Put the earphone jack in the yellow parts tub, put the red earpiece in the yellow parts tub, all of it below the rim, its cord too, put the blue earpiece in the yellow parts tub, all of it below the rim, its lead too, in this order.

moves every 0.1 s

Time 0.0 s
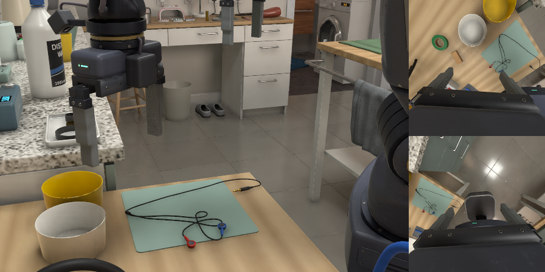C521 R522536483500600500555500583110e600475488 L476554383500600500555500583110e551475370

R501499500 L501499500500500500495
L505500504500498500500
L511502511500494500485
L519504521500489500500
L525507530500485500475
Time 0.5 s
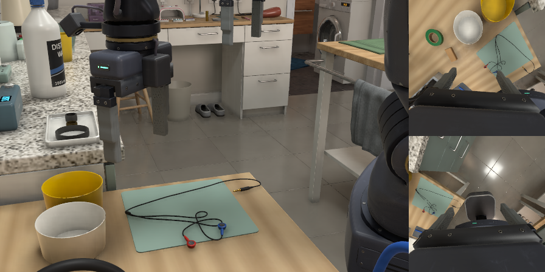C521 R522535483500600500555500583110e600475488 L481555389500600500546500589088e553474370

R502500501 L532509537500481500500
L537510543500477500487
L540511547500475500500
L540511547500475500486
R501499500 L540511546500475500500
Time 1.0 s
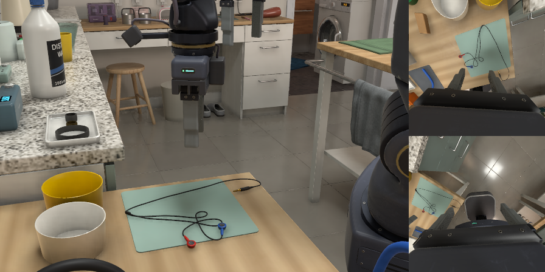C521 R522536483500600500555500583110e600475488 L500561412500600499506501600054e558473369

L540512547501474500486
L539513547501475500500
L540513547501475500489
L534519539500479500500
L525527529500484500496
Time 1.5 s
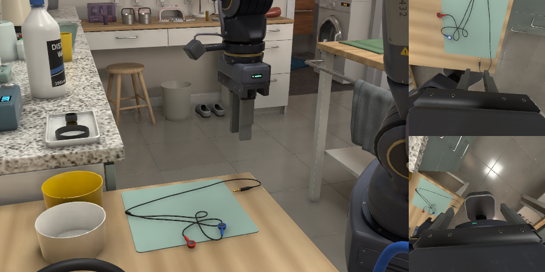C521 R522536483500600500555500583110e600475488 L517568432499600499468500595030e553473373

L515530517501490499500
L507526507
L502516501
hold
hold
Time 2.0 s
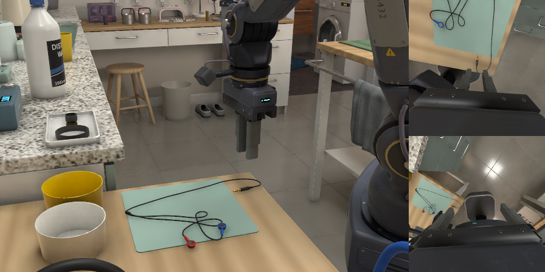C521 R522536483500600500555500583110e600475488 L521579437500600500460500592026e547474379

hold
hold
L501500500
hold
L502499500
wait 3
L501507500
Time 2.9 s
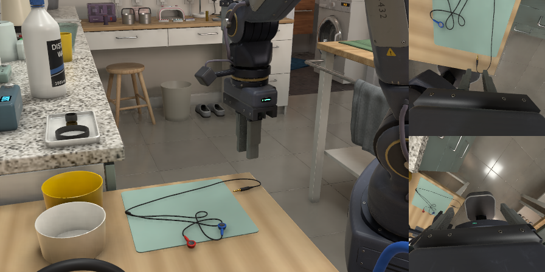C521 R522536483500600500555500583110e600475488 L521579437500600500460500592026e547474379

L501516500
L500524499
L500528500500499501497
L501528500
L501526500
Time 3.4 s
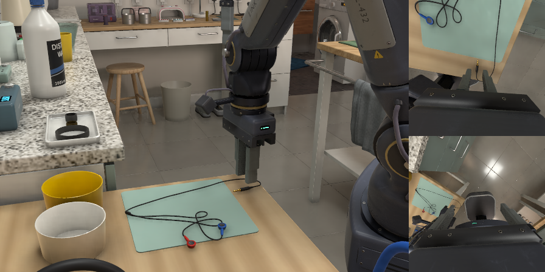C521 R522536483500600500555500583110e600475488 L521591437500600500459500591026e540476385

L501521500500500500500
L501516500
L501507500
hold
L501502499
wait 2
L501501499
L501500499500500500495
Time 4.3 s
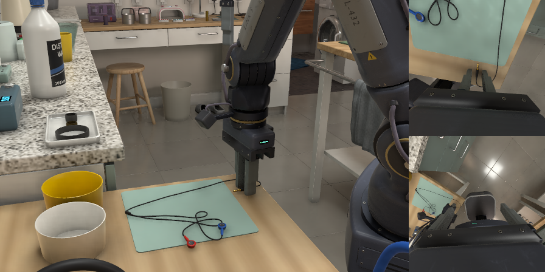C521 R522536483500600500555500583110e600475488 L521597437500600500459500591023e536478389

hold
L501500500500500500495
hold
L501500500500500500495
hold
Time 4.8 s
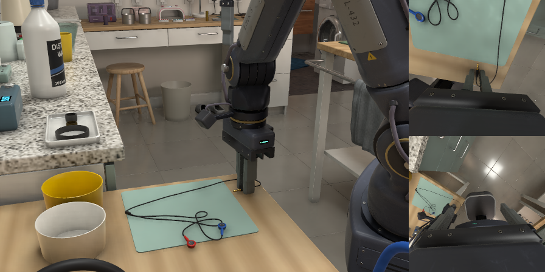C521 R522536483500600500555500583110e600475488 L521597437500600500459500591012e536478389

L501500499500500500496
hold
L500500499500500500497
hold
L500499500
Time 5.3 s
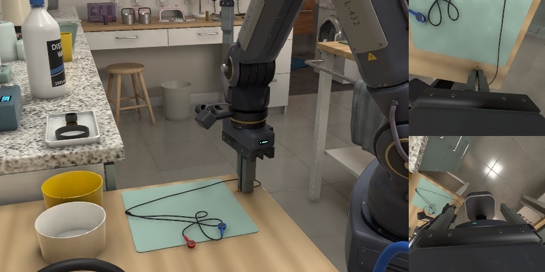C521 R522536483500600500555500583110e600475488 L521597436500600500459500591005e536478389

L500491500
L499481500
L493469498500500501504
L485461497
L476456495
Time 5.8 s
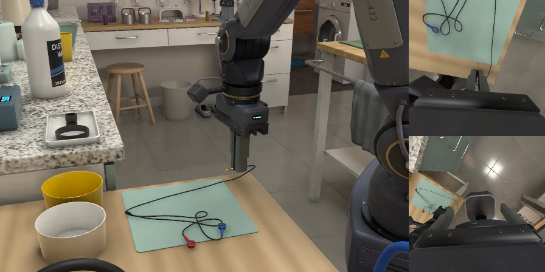C521 R522536483500600500555500583110e600475488 L516584436499600500459500591006e542476382

L471455494
L468454493500500501504
L467453493
L466455492
L463457492500500501500
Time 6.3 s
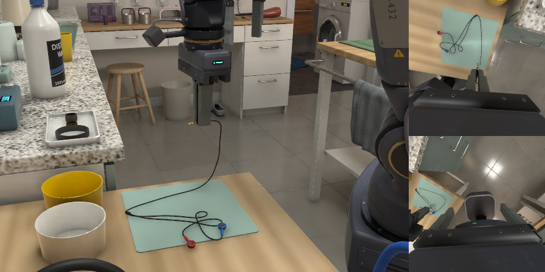C521 R522536483500600500555500583110e600475488 L499560432499600501459499591005e548474376

L458461491
L455467491
L450474489
L449481489500500501500e472511510
L447485489e468515511
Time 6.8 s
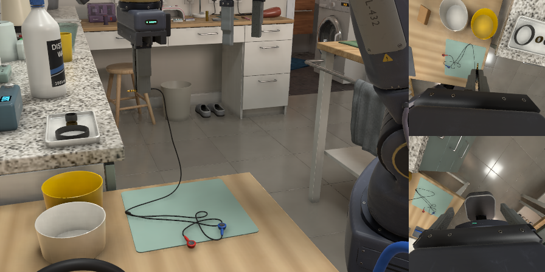C521 R522536483500600500555500583110e600475488 L477547427498600501459499591005e540477380

L446487489
L445488488
L447488488
L450488489499500502500
L456490491
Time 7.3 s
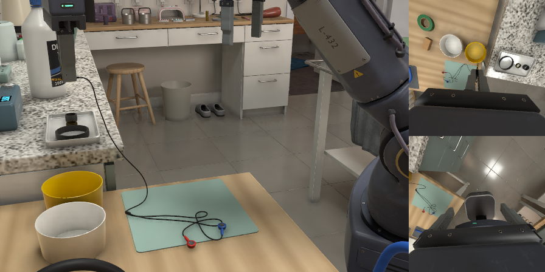C521 R522536483500600500555500583110e600475488 L446540421497600501460498591005e521488388

L467492494
L478495496
L489496498
L497498499
hold
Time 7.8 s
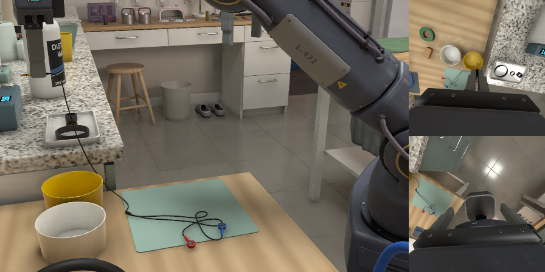C521 R522536483500600500555500583110e600475488 L438538419497600500460498591005e512498395

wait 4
L502499501
hold
hold
hold
L501505494
L499513487
L498521479
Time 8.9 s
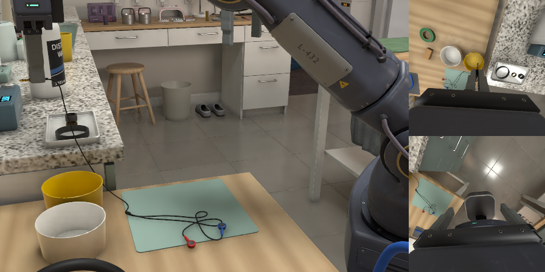C521 R522536483500600500555500583110e600475488 L438541417497600500459498591005e513497393

L497525477500500499500
L499530483
L501533493
L503535499500503500500
L504537501500508499500
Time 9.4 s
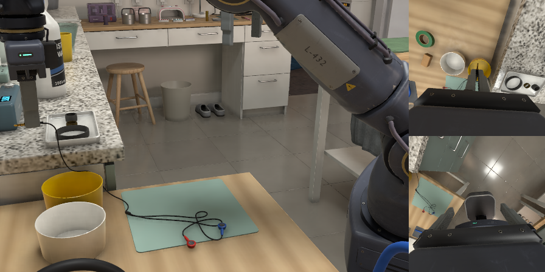C521 R522536483500600500555500583110e600475488 L437557411498600500461499592005e513497387

L505537503500515499500
L506535506500522500500
L511532511500528500500e497505494
L516530516499531500500e497504495
L517528517499532500500
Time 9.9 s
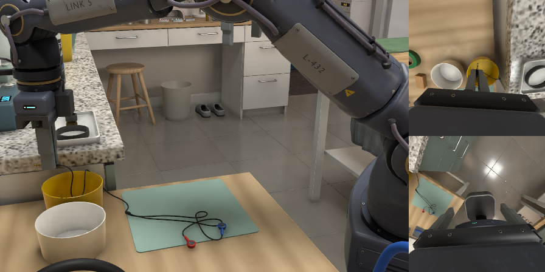C521 R522536483500600500555500583110e600475488 L441576415499600500501500600005e511499384

L515528515500533500500
L510529510500533499500
L506528506500533499500
L502524502500529500500
L502519501500524500510
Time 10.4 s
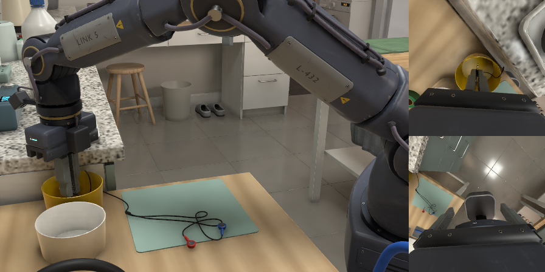C521 R522536483500600500555500583110e600475488 L445591419500600500555500583005e508504383

L501511500500514501500
hold
hold
L501498500
hold
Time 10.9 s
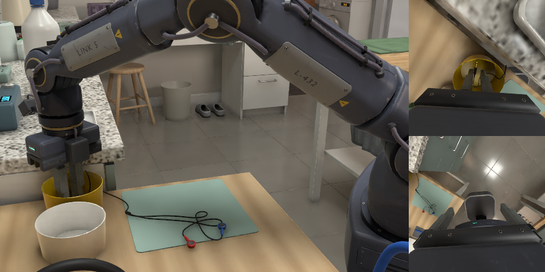C521 R522536483500600500555500583110e600475488 L445594419500600500565500576015e508505382

hold
hold
hold
hold
hold
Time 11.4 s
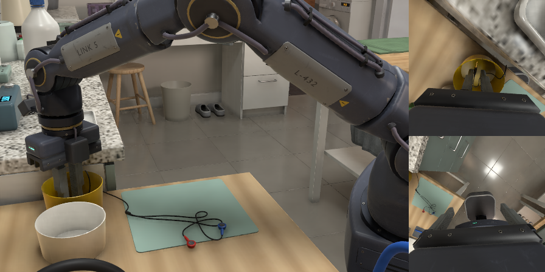C521 R522536483500600500555500583110e600475488 L445594419500600500565500576015e508505382

hold
hold
hold
hold
hold
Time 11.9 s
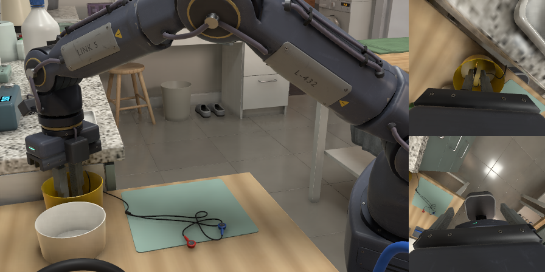C521 R522536483500600500555500583110e600475488 L445594419500600500565500576015e508505382

hold
hold
hold
hold
hold
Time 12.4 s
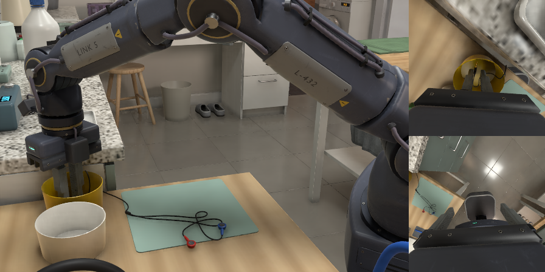C521 R522536483500600500555500583110e600475488 L445594419500600500565500576015e508505382

hold
hold
hold
L501489500
L502477500
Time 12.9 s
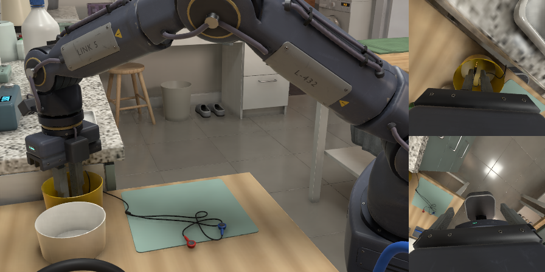C521 R522536483500600500555500583110e600475488 L445593419500600500565500576015e508504382

L506464499500501500500
L512459495500502500504
L530468485500506500500
L548483476500510500508
L559495470500512499500
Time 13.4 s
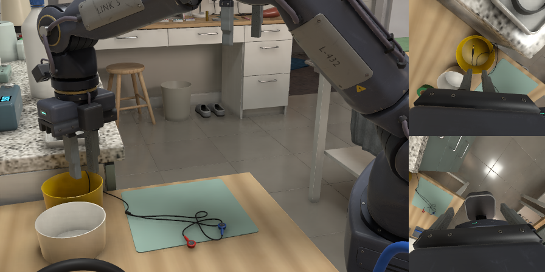C521 R522536483500600500555500583110e600475488 L456578413499600500571500571023e520492376

L560499470500512499503
L561501470500512500500
L562500470500513500500
L557500472499512500500
L550500475499510499504
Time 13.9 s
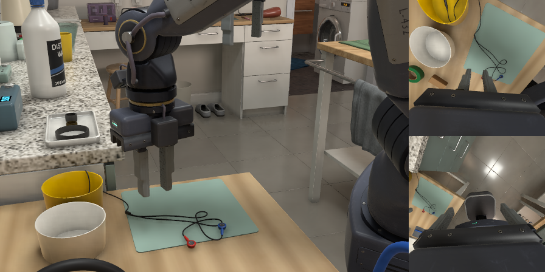C521 R522536483500600500555500583110e600475488 L486578398499600500585501553026e545478367

L537500481500507499500
L527500487500505499500
L515500493
L506499498500501500500
hold
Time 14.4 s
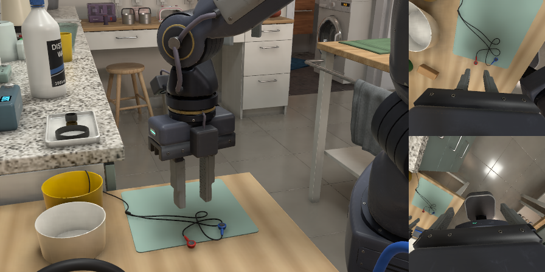C521 R522536483500600500555500583110e600475488 L498578392500600500588500547030e556474367

hold
hold
hold
L501506500
L501513500500500500497
L501521500
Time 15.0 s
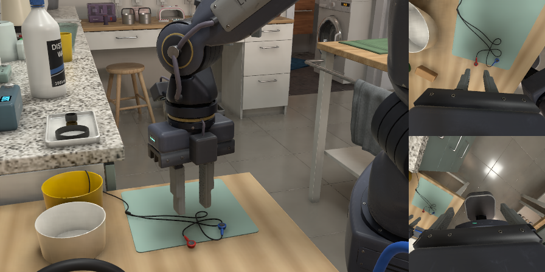C521 R522536483500600500555500583110e600475488 L497582392500600500589500547029e555475367

L501525500500499500500
L501527500
L501526500
L501522500e482509495
L501516500
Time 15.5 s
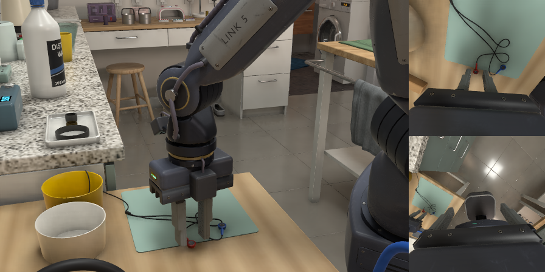C521 R522536483500600500555500583110e600475488 L497595392500600500588500547027e545479366

L501508500
hold
L501499500
hold
L501499500500499500500
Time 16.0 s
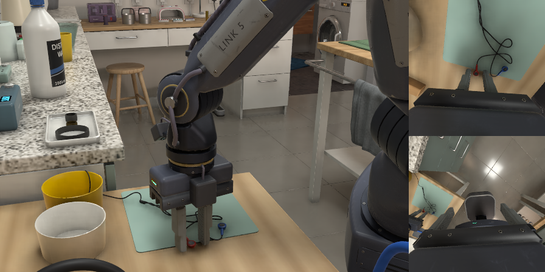C521 R522536483500600500555500583110e600475488 L497597392500600500588500547027e543480365

hold
L501499501500500500495
hold
L501499500500500500495
L501499500500500500495
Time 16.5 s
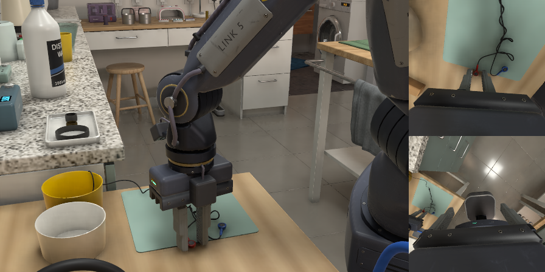C521 R522536483500600500555500583110e600475488 L497597392500600500588500548018e543480365

hold
L501499500500500501495
hold
L501499500500500500496
hold
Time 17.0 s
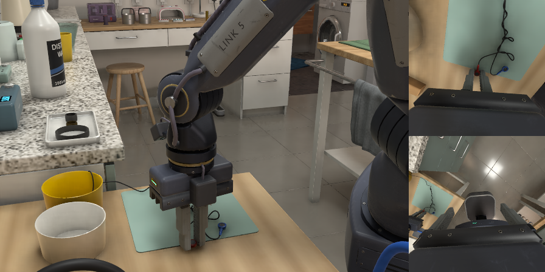C521 R522536483500600500555500583110e600475488 L497596392500600500588500548013e543480365

L501499500500500500496
L501499500500500500504
L501493501
L501483501
L496470503
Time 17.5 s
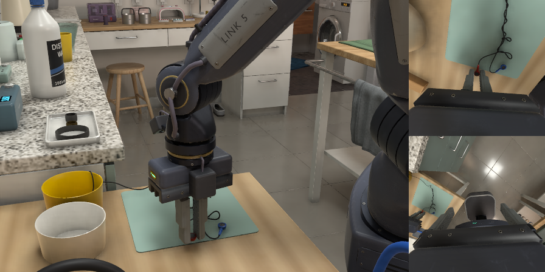C521 R522536483500600500555500583110e600475488 L497592392500600500588500548013e545479365

L489459505
L482451508
L476446510
L472449512
L467452514
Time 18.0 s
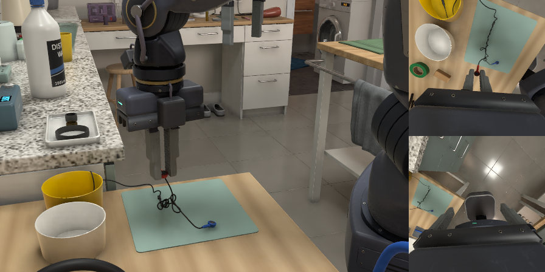C521 R522536483500600500555500583110e600475488 L485567397500600500588500548013e551476367

L460457517
L454465519
L449474520
L446481522
L447486522
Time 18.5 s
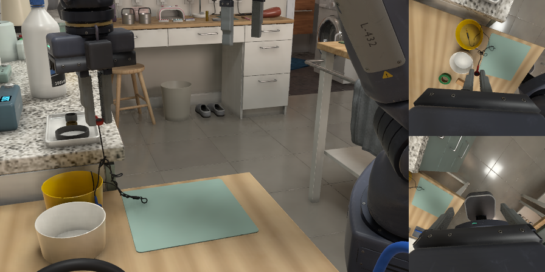C521 R522536483500600500555500583110e600475488 L460552407501600500588499548013e532484371

L450488520e453530521
L459490516e461528521
L470493512
L483497508
hold
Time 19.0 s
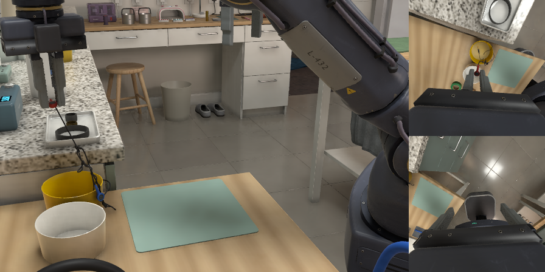C521 R522536483500600500555500583110e600475488 L444549413501600500588499548013e515495381

L500499501
hold
hold
hold
hold
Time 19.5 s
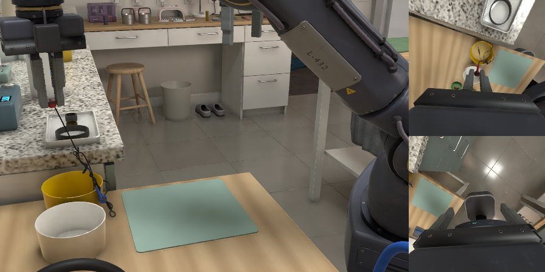C521 R522536483500600500555500583110e600475488 L444549413500600500588500548013e515496381

hold
hold
hold
hold
hold
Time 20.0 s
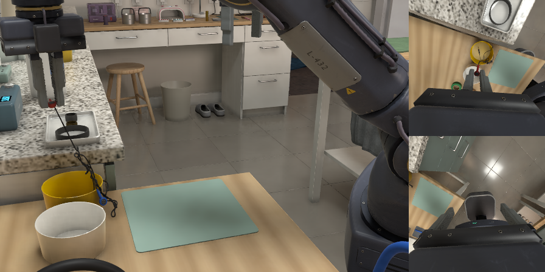C521 R522536483500600500555500583110e600475488 L444549413500600500588500548013e515496381

hold
hold
hold
hold
hold
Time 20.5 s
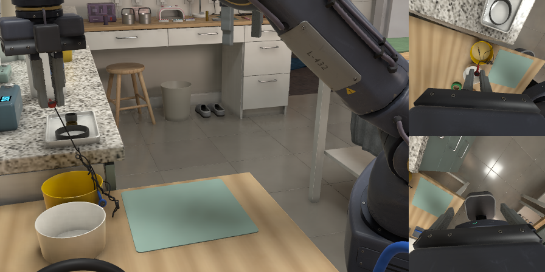C521 R522536483500600500555500583110e600475488 L444549413500600500588500548013e515496381

hold
hold
hold
hold
hold
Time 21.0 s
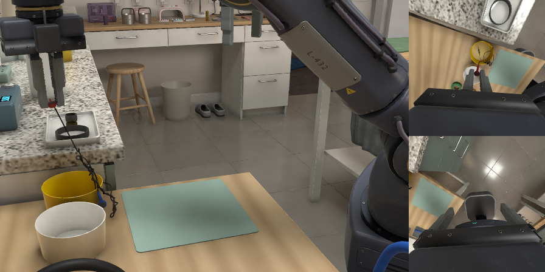C521 R522536483500600500555500583110e600475488 L444549413500600500588500548013e515496381

hold
hold
hold
hold
hold
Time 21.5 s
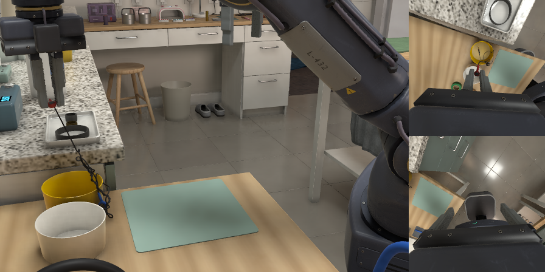C521 R522536483500600500555500583110e600475488 L444549413500600500588500548013e515496381

hold
hold
hold
hold
hold
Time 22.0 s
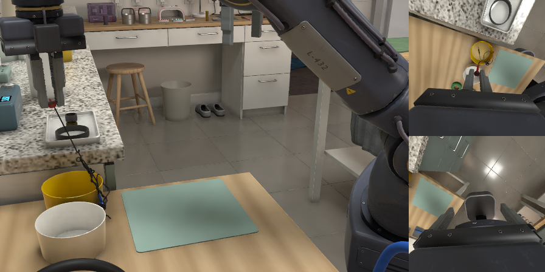C521 R522536483500600500555500583110e600475488 L444549413500600500588500548013e515496381

hold
hold
hold
hold
hold
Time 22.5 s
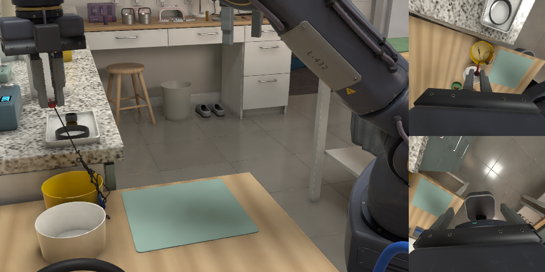C521 R522536483500600500555500583110e600475488 L444549413500600500588500548013e515496381

hold
hold
hold
hold
hold
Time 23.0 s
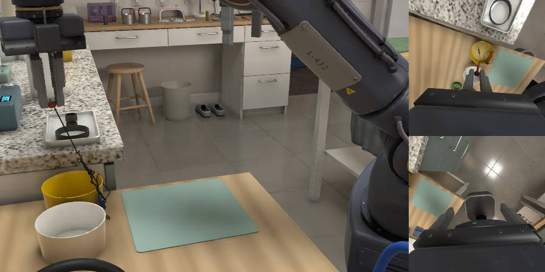C521 R522536483500600500555500583110e600475488 L444549413500600500588500548013e515496381

hold
hold
hold
hold
hold
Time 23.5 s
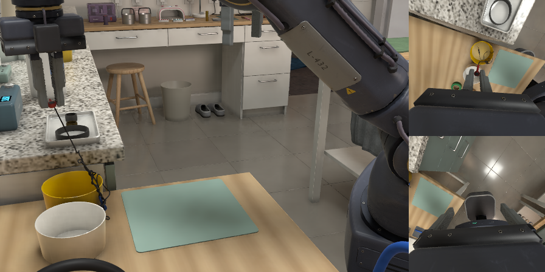C521 R522536483500600500555500583110e600475488 L444549413500600500588500548013e515496381

hold
hold
hold
hold
hold
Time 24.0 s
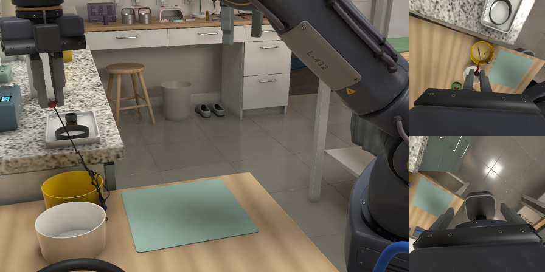C521 R522536483500600500555500583110e600475488 L444549413500600500588500548013e515496381

hold
hold
hold
hold
hold
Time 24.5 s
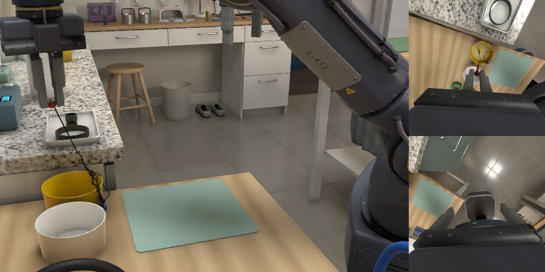C521 R522536483500600500555500583110e600475488 L444549413500600500588500548013e515496381

hold
hold
hold
hold
hold
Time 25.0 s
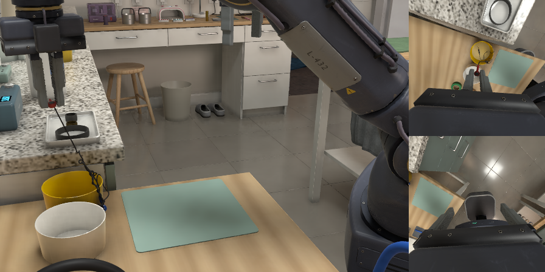C521 R522536483500600500555500583110e600475488 L444549413500600500588500548013e515496381

hold
hold
hold
hold
hold
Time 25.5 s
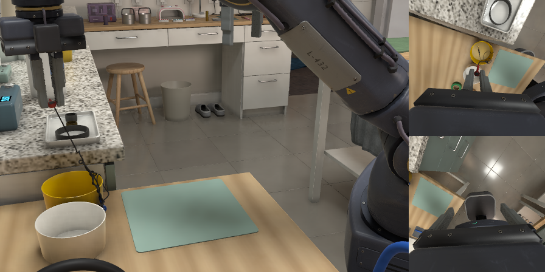C521 R522536483500600500555500583110e600475488 L444549413500600500588500548013e515496381

hold
hold
hold
hold
hold
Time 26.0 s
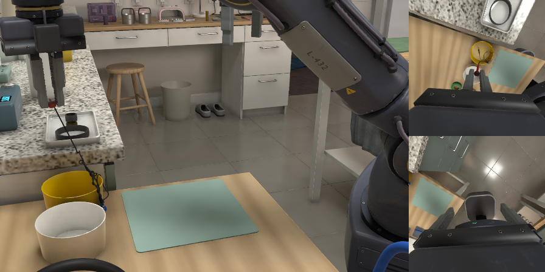C521 R522536483500600500555500583110e600475488 L444549413500600500588500548013e515496381

hold
hold
hold
hold
hold
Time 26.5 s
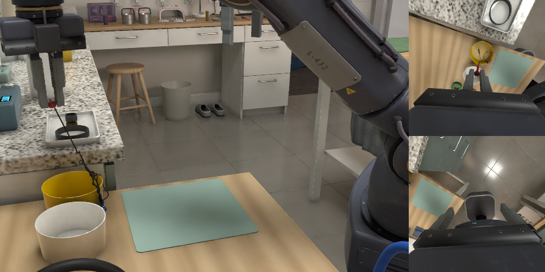C521 R522536483500600500555500583110e600475488 L444549413500600500588500548013e515496381

hold
hold
hold
hold
hold
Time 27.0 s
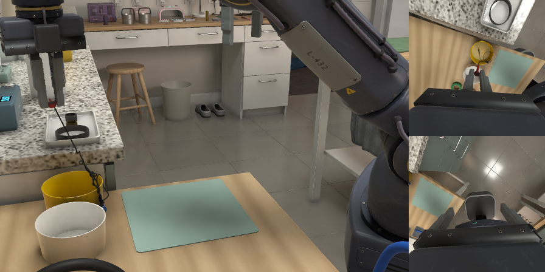C521 R522536483500600500555500583110e600475488 L444549413500600500588500548013e515496381

hold
hold
hold
hold
hold
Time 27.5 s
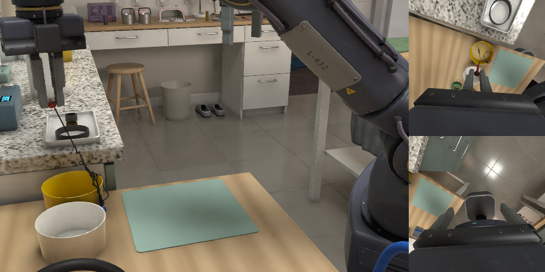C521 R522536483500600500555500583110e600475488 L444549413500600500588500548013e515496381

hold
hold
hold
hold
L501500501
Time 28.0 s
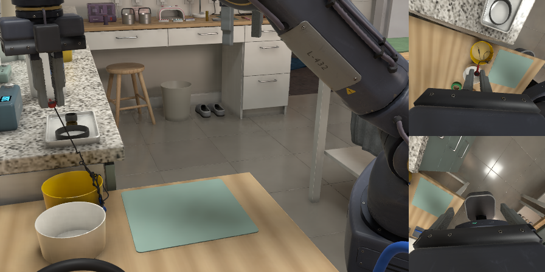C521 R522536483500600500555500583110e600475488 L444549413500600500588500548013e515496381

L498508503
L496517506
L493526510
L493530511500499501500
L496534509500494501500
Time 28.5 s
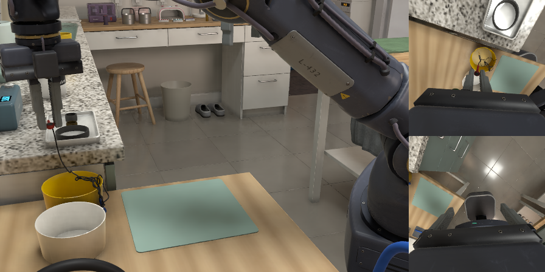C521 R521536483500600500555500583110e600475488 L440560417500600500587500549013e512499383

L501535505500486501500
L506536503500474500500
L509534501500464500500
L513533498500461500500
L515532496500461500500
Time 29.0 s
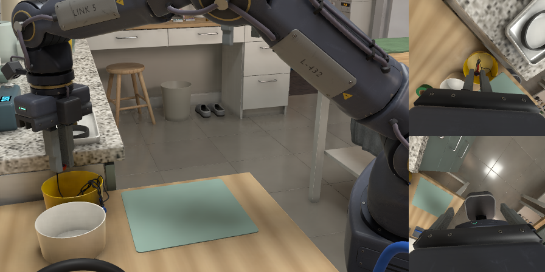C521 R522536483500600500555500583110e600475488 L444579418500600500550500587013e511500383

L513530497500463500500e500501497
L508528499500465501500
L504526499500469500500
L502521500500474500510
L501512500500485500500
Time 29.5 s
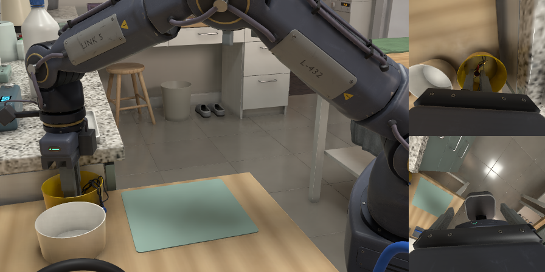C521 R522536483500600500555500583110e600475488 L446592417500600500498500600014e510501383

hold
L502499500500499500500
hold
hold
hold
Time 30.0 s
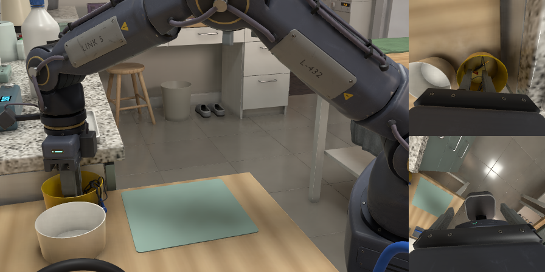C521 R522536483500600500555500583110e600475488 L447593417500600500495500600023e510502384

L501490500
L501481500
L501469500500501501500
L504464500500504501500
L513467497500515500500
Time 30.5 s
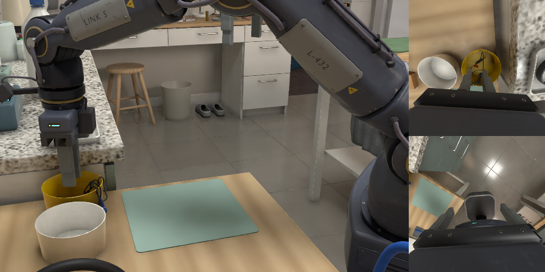C521 R522536483500600500555500583110e600475488 L448580417499600500500500600023e513497383

L522475493500527499497
L526485490500533500500
L526492490500533500500
L522496493500527500500
L516497495500519499500
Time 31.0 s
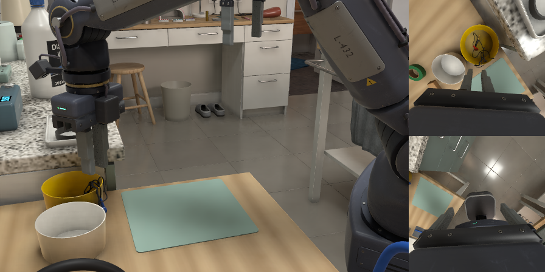C521 R522536483500600500555500583110e600475488 L459575412499600500550500587020e523489376

L509498498500510499500
L504499499500504500500
L502499500
hold
hold
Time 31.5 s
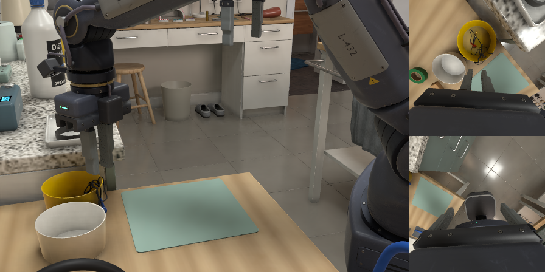C521 R522536483500600500555500583110e600475488 L460575412500600500556500583020e524489375

hold
L501508501
L501516500
L501522500
L501523499
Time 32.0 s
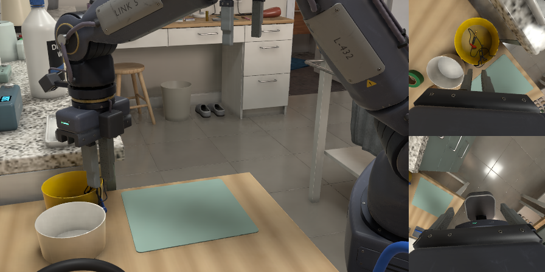C521 R522536483500600500555500583110e600475488 L460582412500600500555500583020e522490375

L501522500e490510498
L501519500
L501511500
L501503500
hold
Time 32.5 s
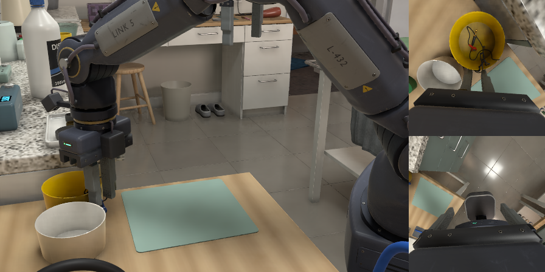C521 R522536483500600500555500583110e600475488 L460589412500600500555500583020e519493374

hold
hold
hold
L501499500500500500497
hold
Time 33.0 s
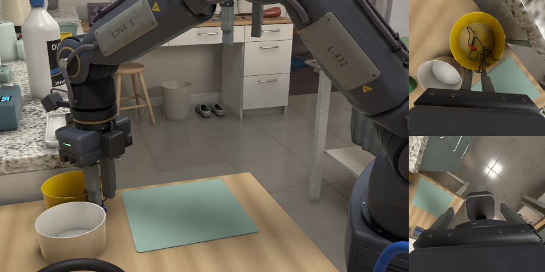C521 R522536483500600500555500583110e600475488 L460589412500600500555500583020e519493374

hold
L501499501500500500497
hold
L501498500500500500497
L502498500
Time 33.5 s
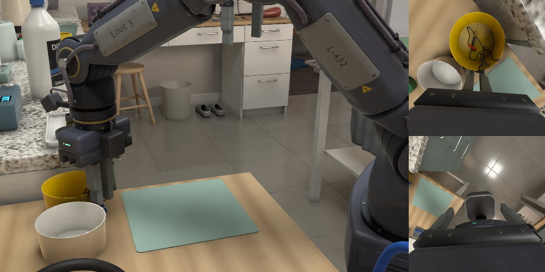C521 R522536483500600500555500583110e600475488 L460588412500600500555500583012e519493374

L502499500500500500497
hold
L501499500500500500497
hold
hold
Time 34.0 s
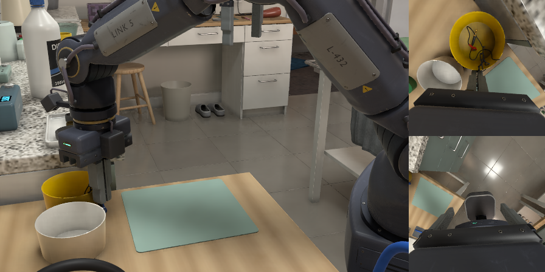C521 R522536483500600500555500583110e600475488 L460589412500600500555500583002e519493374

L501493500
L502484500
L502471500
L503461500
L498456501
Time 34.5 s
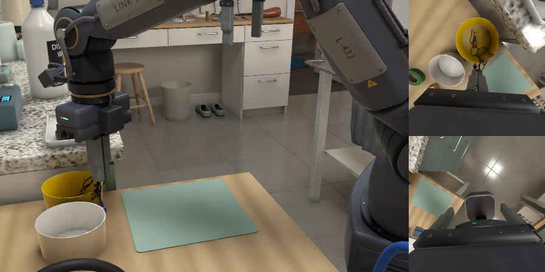C521 R522536483500600500555500583110e600475488 L461576411500600500555500583002e523490374

L491456503
L480466506
L468477509
L465489510
L472497509
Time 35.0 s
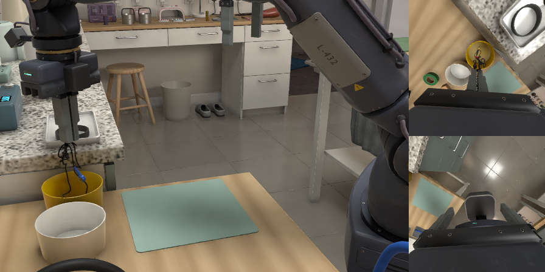C521 R521536483500600500555500583110e600475488 L447563415501600500555499583002e518493379

L482500507
L492500503
hold
hold
hold
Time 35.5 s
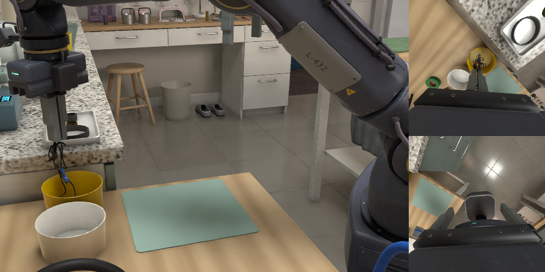C521 R522536483500600500555500583110e600475488 L443564416501600500555500583002e514497382

hold
hold
hold
hold
hold
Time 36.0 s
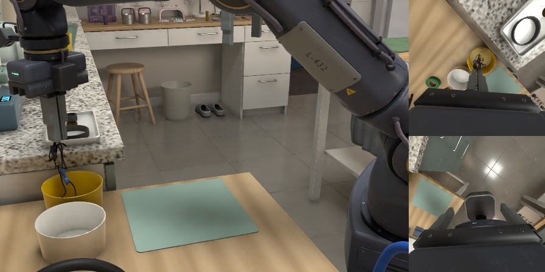C521 R522536483500600500555500583110e600475488 L443564416500600500555500583002e514497382

hold
hold
hold
hold
hold
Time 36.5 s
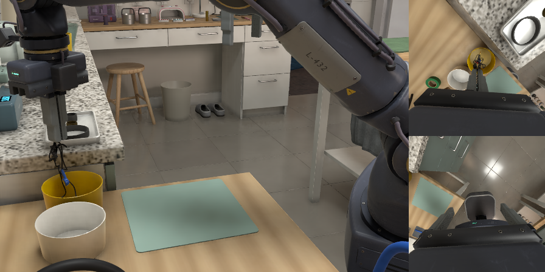C521 R522536483500600500555500583110e600475488 L443564416500600500555500583002e514497382

L504507505500493501500
L507515510500485501500
L509523514500476500500
L509528513500469500500
L506532504500464500500
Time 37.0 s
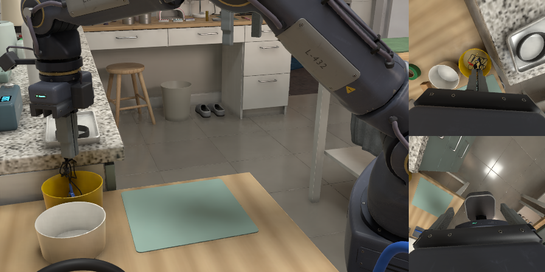C521 R522536483500600500555500583110e600475488 L446574421500600500521500598002e514497384

L503532494500462500500e495506500
L501532492500462500500e494507500
L501529495500465500500e494507503
L501525498500469501500e494506505
L502520499500475501518
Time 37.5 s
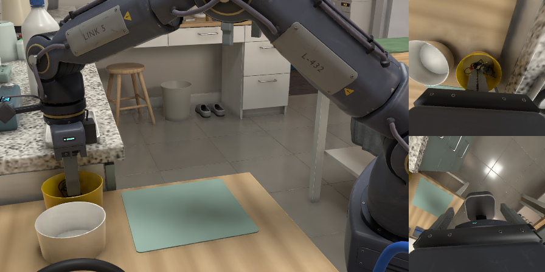C521 R522536483500600500555500583110e600475488 L447590418500600500461500592002e511500385

L501511500500485500500
hold
L501499501
hold
hold
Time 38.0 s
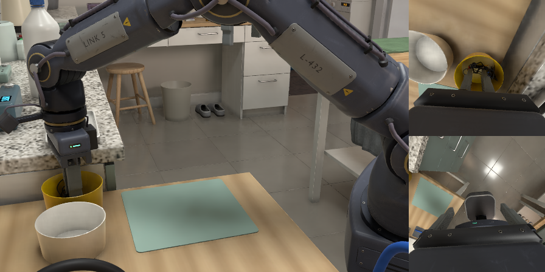C521 R522536483500600500555500583110e600475488 L447592418500600500453500588020e510500386

hold
hold
hold
hold
hold
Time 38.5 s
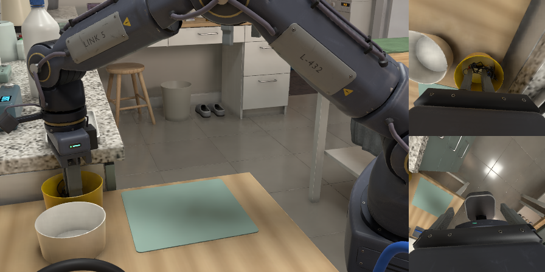C521 R522536483500600500555500583110e600475488 L447592418500600500453500588020e510500386

hold
L501492500
L501483500
L501472500
L501464500500500501534
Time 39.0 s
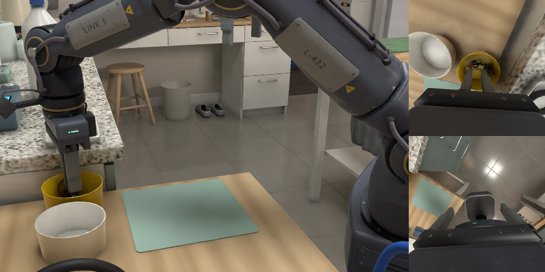C521 R522536483500600500555500583110e600475488 L446584418500600500453500588020e512498386

L501458501
L500456501500500500540
L499457502500500499540
L499463501500500500540
L500471501500500500540
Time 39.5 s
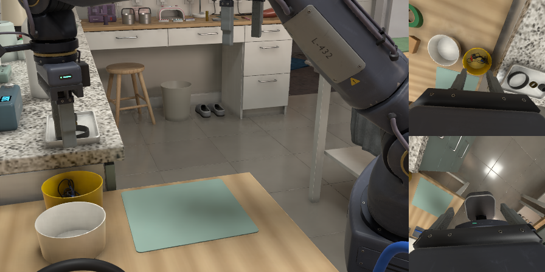C521 R522536483500600500555500583110e600475488 L446564419500600500453500588053e516493387

L501479501500500500540
L501488501500500500540
L501495500500500500540
L501499500500500500531
hold
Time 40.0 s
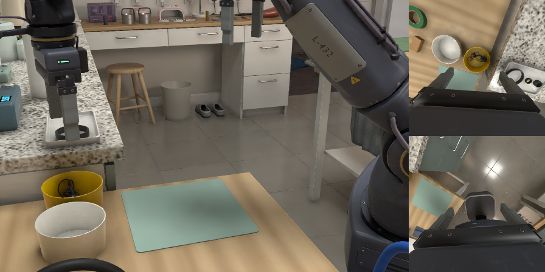C521 R522536483500600500555500583110e600475488 L446560419500600500453500588110e517493387

hold
hold
L501506502500499500497
L500514504
L499523507500498500500
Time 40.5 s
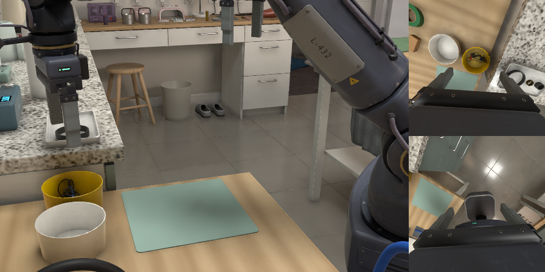C521 R522536483500600500555500583110e600475488 L445564420500600500452500588110e516493387

L498527508499497500500
L498530509499497500497
L498528508500498501500
L499523507501498501497
L500517505
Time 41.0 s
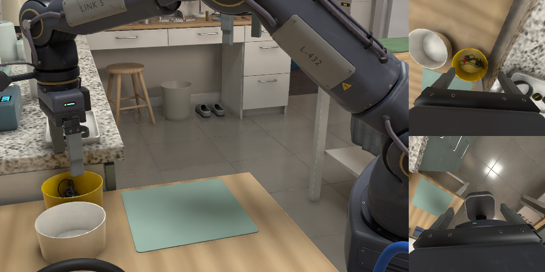C521 R522536483500600500555500583110e600475488 L444577424500600500448500585099e512498390

L501510503500499500497
L501508502e495506500
L502508501498500499497
hold
L502507499498500498497
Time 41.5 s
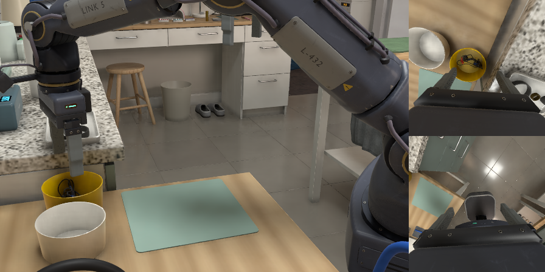C521 R522536483500600500555500583110e600475488 L443578425498600502447497585091e512498389

hold
L503507498498500498497
hold
L504507497497500498497
hold
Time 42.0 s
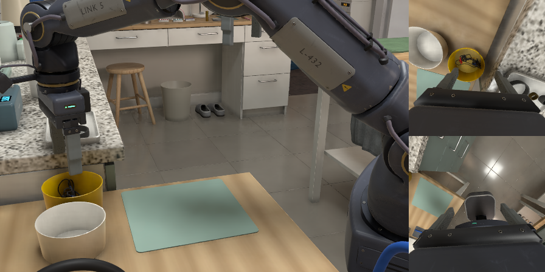C521 R522536483500600500555500583110e600475488 L443578426498600503447496585085e512498389

L504507496497500498497
hold
L505507496496501498497
hold
hold
L505507495497500497500
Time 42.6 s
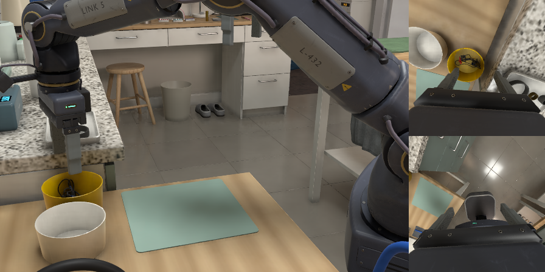C521 R522536483500600500555500583110e600475488 L443578426497600503448496585083e512498390

hold
hold
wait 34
L505499495
L505491495
L503488497
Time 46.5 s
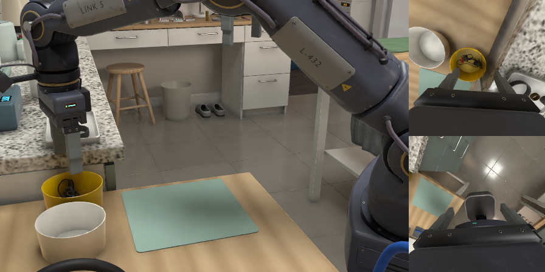C521 R522536483500600500555500583110e600475488 L444577424499600501447499585081e512498390

L502489500
hold
L501497500499500500493
hold
L501499500500500500500
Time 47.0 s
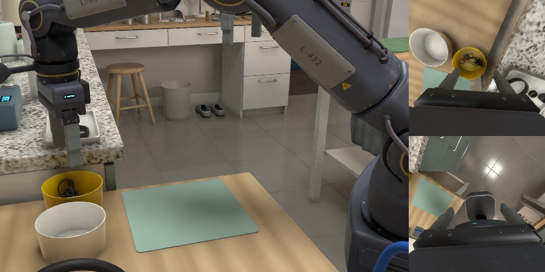C521 R522535483500600500555500583110e600475488 L444574424500600500447500585081e512498390

hold
L501499500500500500493
hold
L502499501500500500493
hold
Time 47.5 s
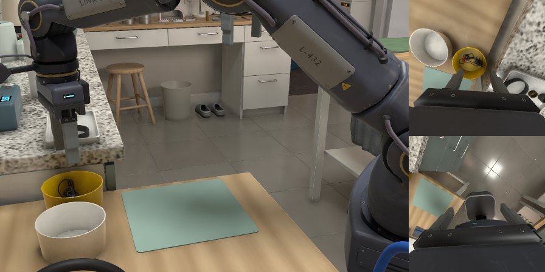C521 R522536483500600500555500583110e600475488 L444574424500600500448500585060e512498390

L502499500500500500493
L501499500
L501499500500500500493
hold
L501499500500500500493
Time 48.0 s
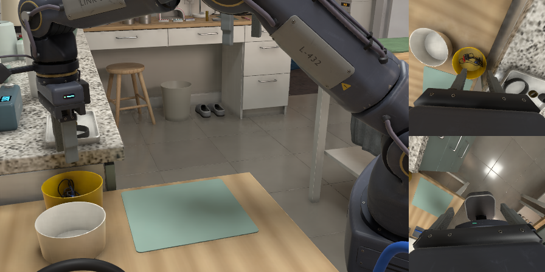C521 R522536483500600500555500583110e600475488 L444574425500600500448500585046e512498390

hold
L501499500500500500493
hold
L502499500500500501493
hold
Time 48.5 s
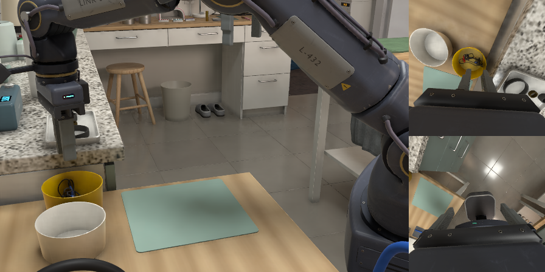C521 R522536483500600500555500583110e600475488 L444574424500600500448500585026e512498390

L502499500500500500494
L501499501
hold
hold
hold
L501507500
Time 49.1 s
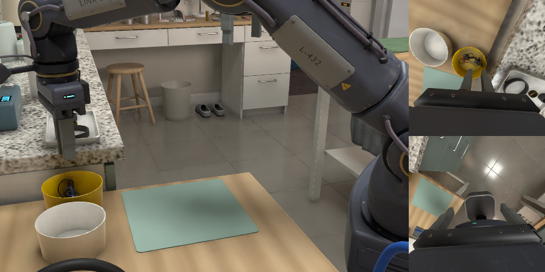C521 R522536483500600500555500583110e600475488 L444574425500600500448500585019e512498390

L501515500
L501522500
L502524500
L503523499
L503520497
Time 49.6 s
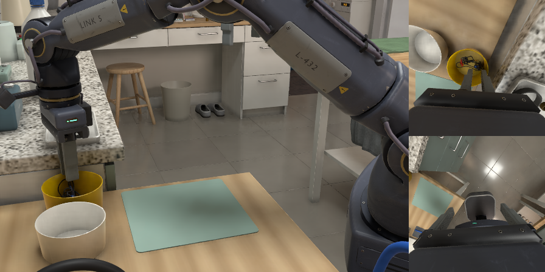C521 R522536483500600500555500583110e600475488 L444585424500600500448500585019e510501391

L505514493
L508509489
L509504488
L509503489
L506503493
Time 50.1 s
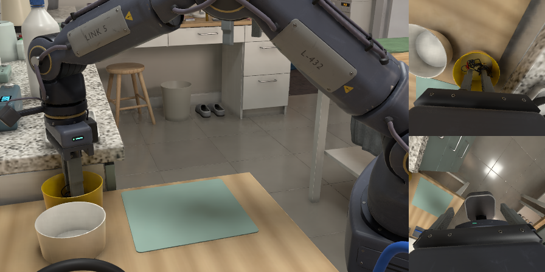C521 R522535483500600500555500583110e600475488 L447590420500600500447500585019e511499387

hold
hold
hold
hold
hold
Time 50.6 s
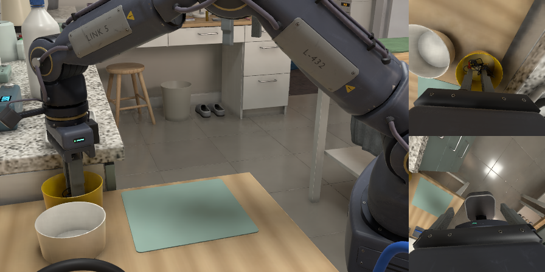C521 R522536483500600500555500583110e600475488 L447590419500600500447500585019e511499387

hold
hold
hold
hold
hold
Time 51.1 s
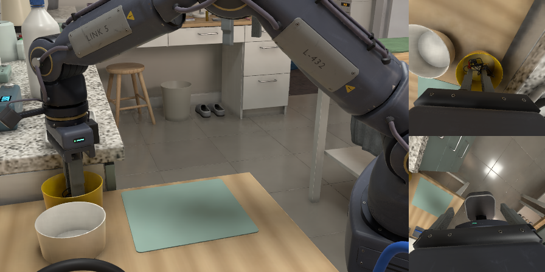C521 R522536483500600500555500583110e600475488 L447590419500600500447500585019e511499387

hold
hold
hold
hold
hold
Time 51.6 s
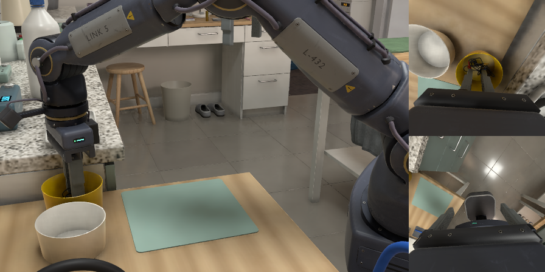C521 R522536483500600500555500583110e600475488 L447590419500600500447500585019e511499387

hold
hold
hold
hold
hold
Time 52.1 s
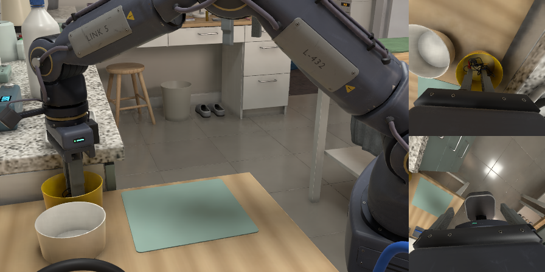C521 R522536483500600500555500583110e600475488 L447590419500600500447500585019e511499387

hold
hold
hold
hold
hold
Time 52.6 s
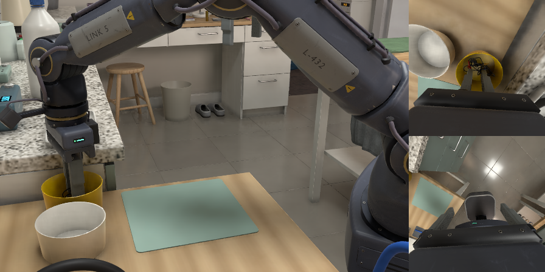C521 R522536483500600500555500583110e600475488 L447590419500600500447500585019e511499387

hold
hold
hold
hold
hold
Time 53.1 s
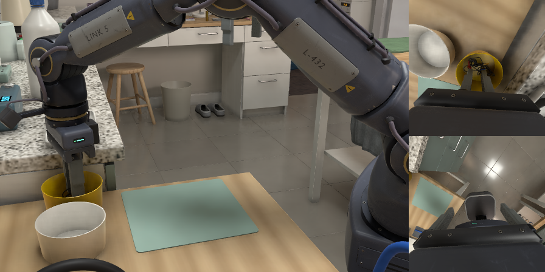C521 R522536483500600500555500583110e600475488 L447590419500600500447500585019e511499387

L501502500
hold
hold
hold
hold
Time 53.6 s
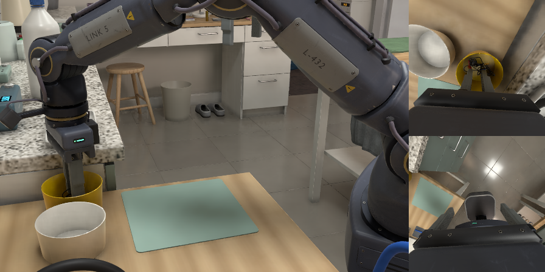C521 R522536483500600500555500583110e600475488 L447590419500600500447500585019e511499387

hold
hold
hold
hold
hold
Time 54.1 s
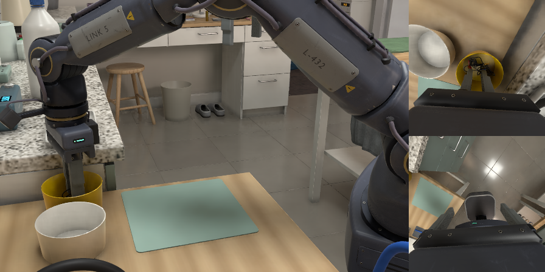C521 R522536483500600500555500583110e600475488 L447590419500600500447500585019e511499387

hold
L503498497
L505493495
L504480495
L502467498500500500515
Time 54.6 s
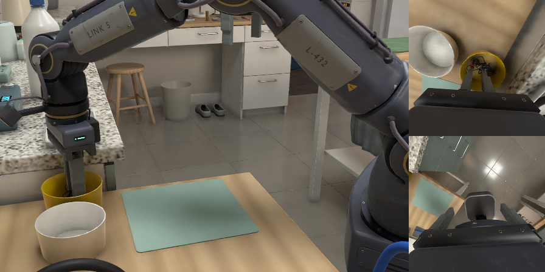C521 R521536483500600500555500583110e600475488 L448587417500600500448500585019e513497386

L500457501
L499452503500500500540e509491499
L498452504500500500540e506495501
L496455504500500500540e503497504
L496465504500500500540e500500506
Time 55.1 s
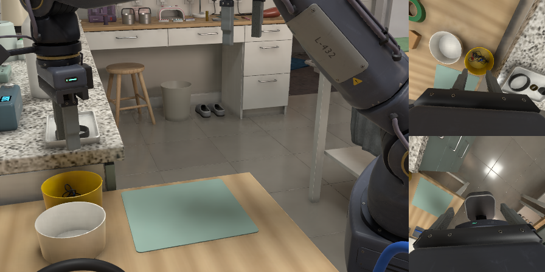C521 R522536483500600500555500583110e600475488 L447564418500600500447500585049e517492386

L497474504500500500540e498501505
L499487502499500500540
L501495501499500500538
L501499500500500500500
hold
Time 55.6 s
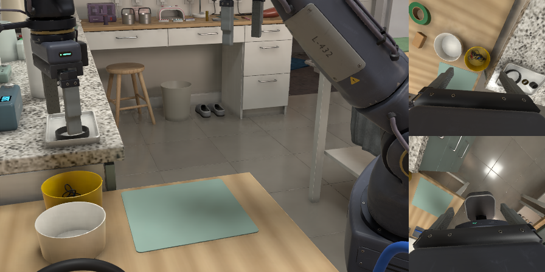C521 R522536483500600500555500583110e600475488 L446557419500600500447500585110e517493387

hold
hold
hold
hold
hold
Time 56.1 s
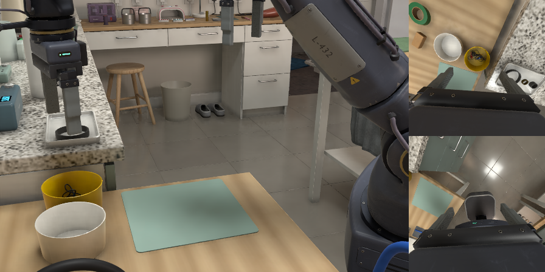C521 R522536483500600500555500583110e600475488 L446557419500600500448500585110e517493387

hold
hold
hold
hold
hold
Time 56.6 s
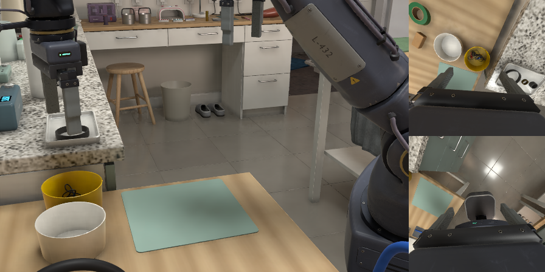C521 R522536483500600500555500583110e600475488 L446557419500600500448500585110e517493387

done
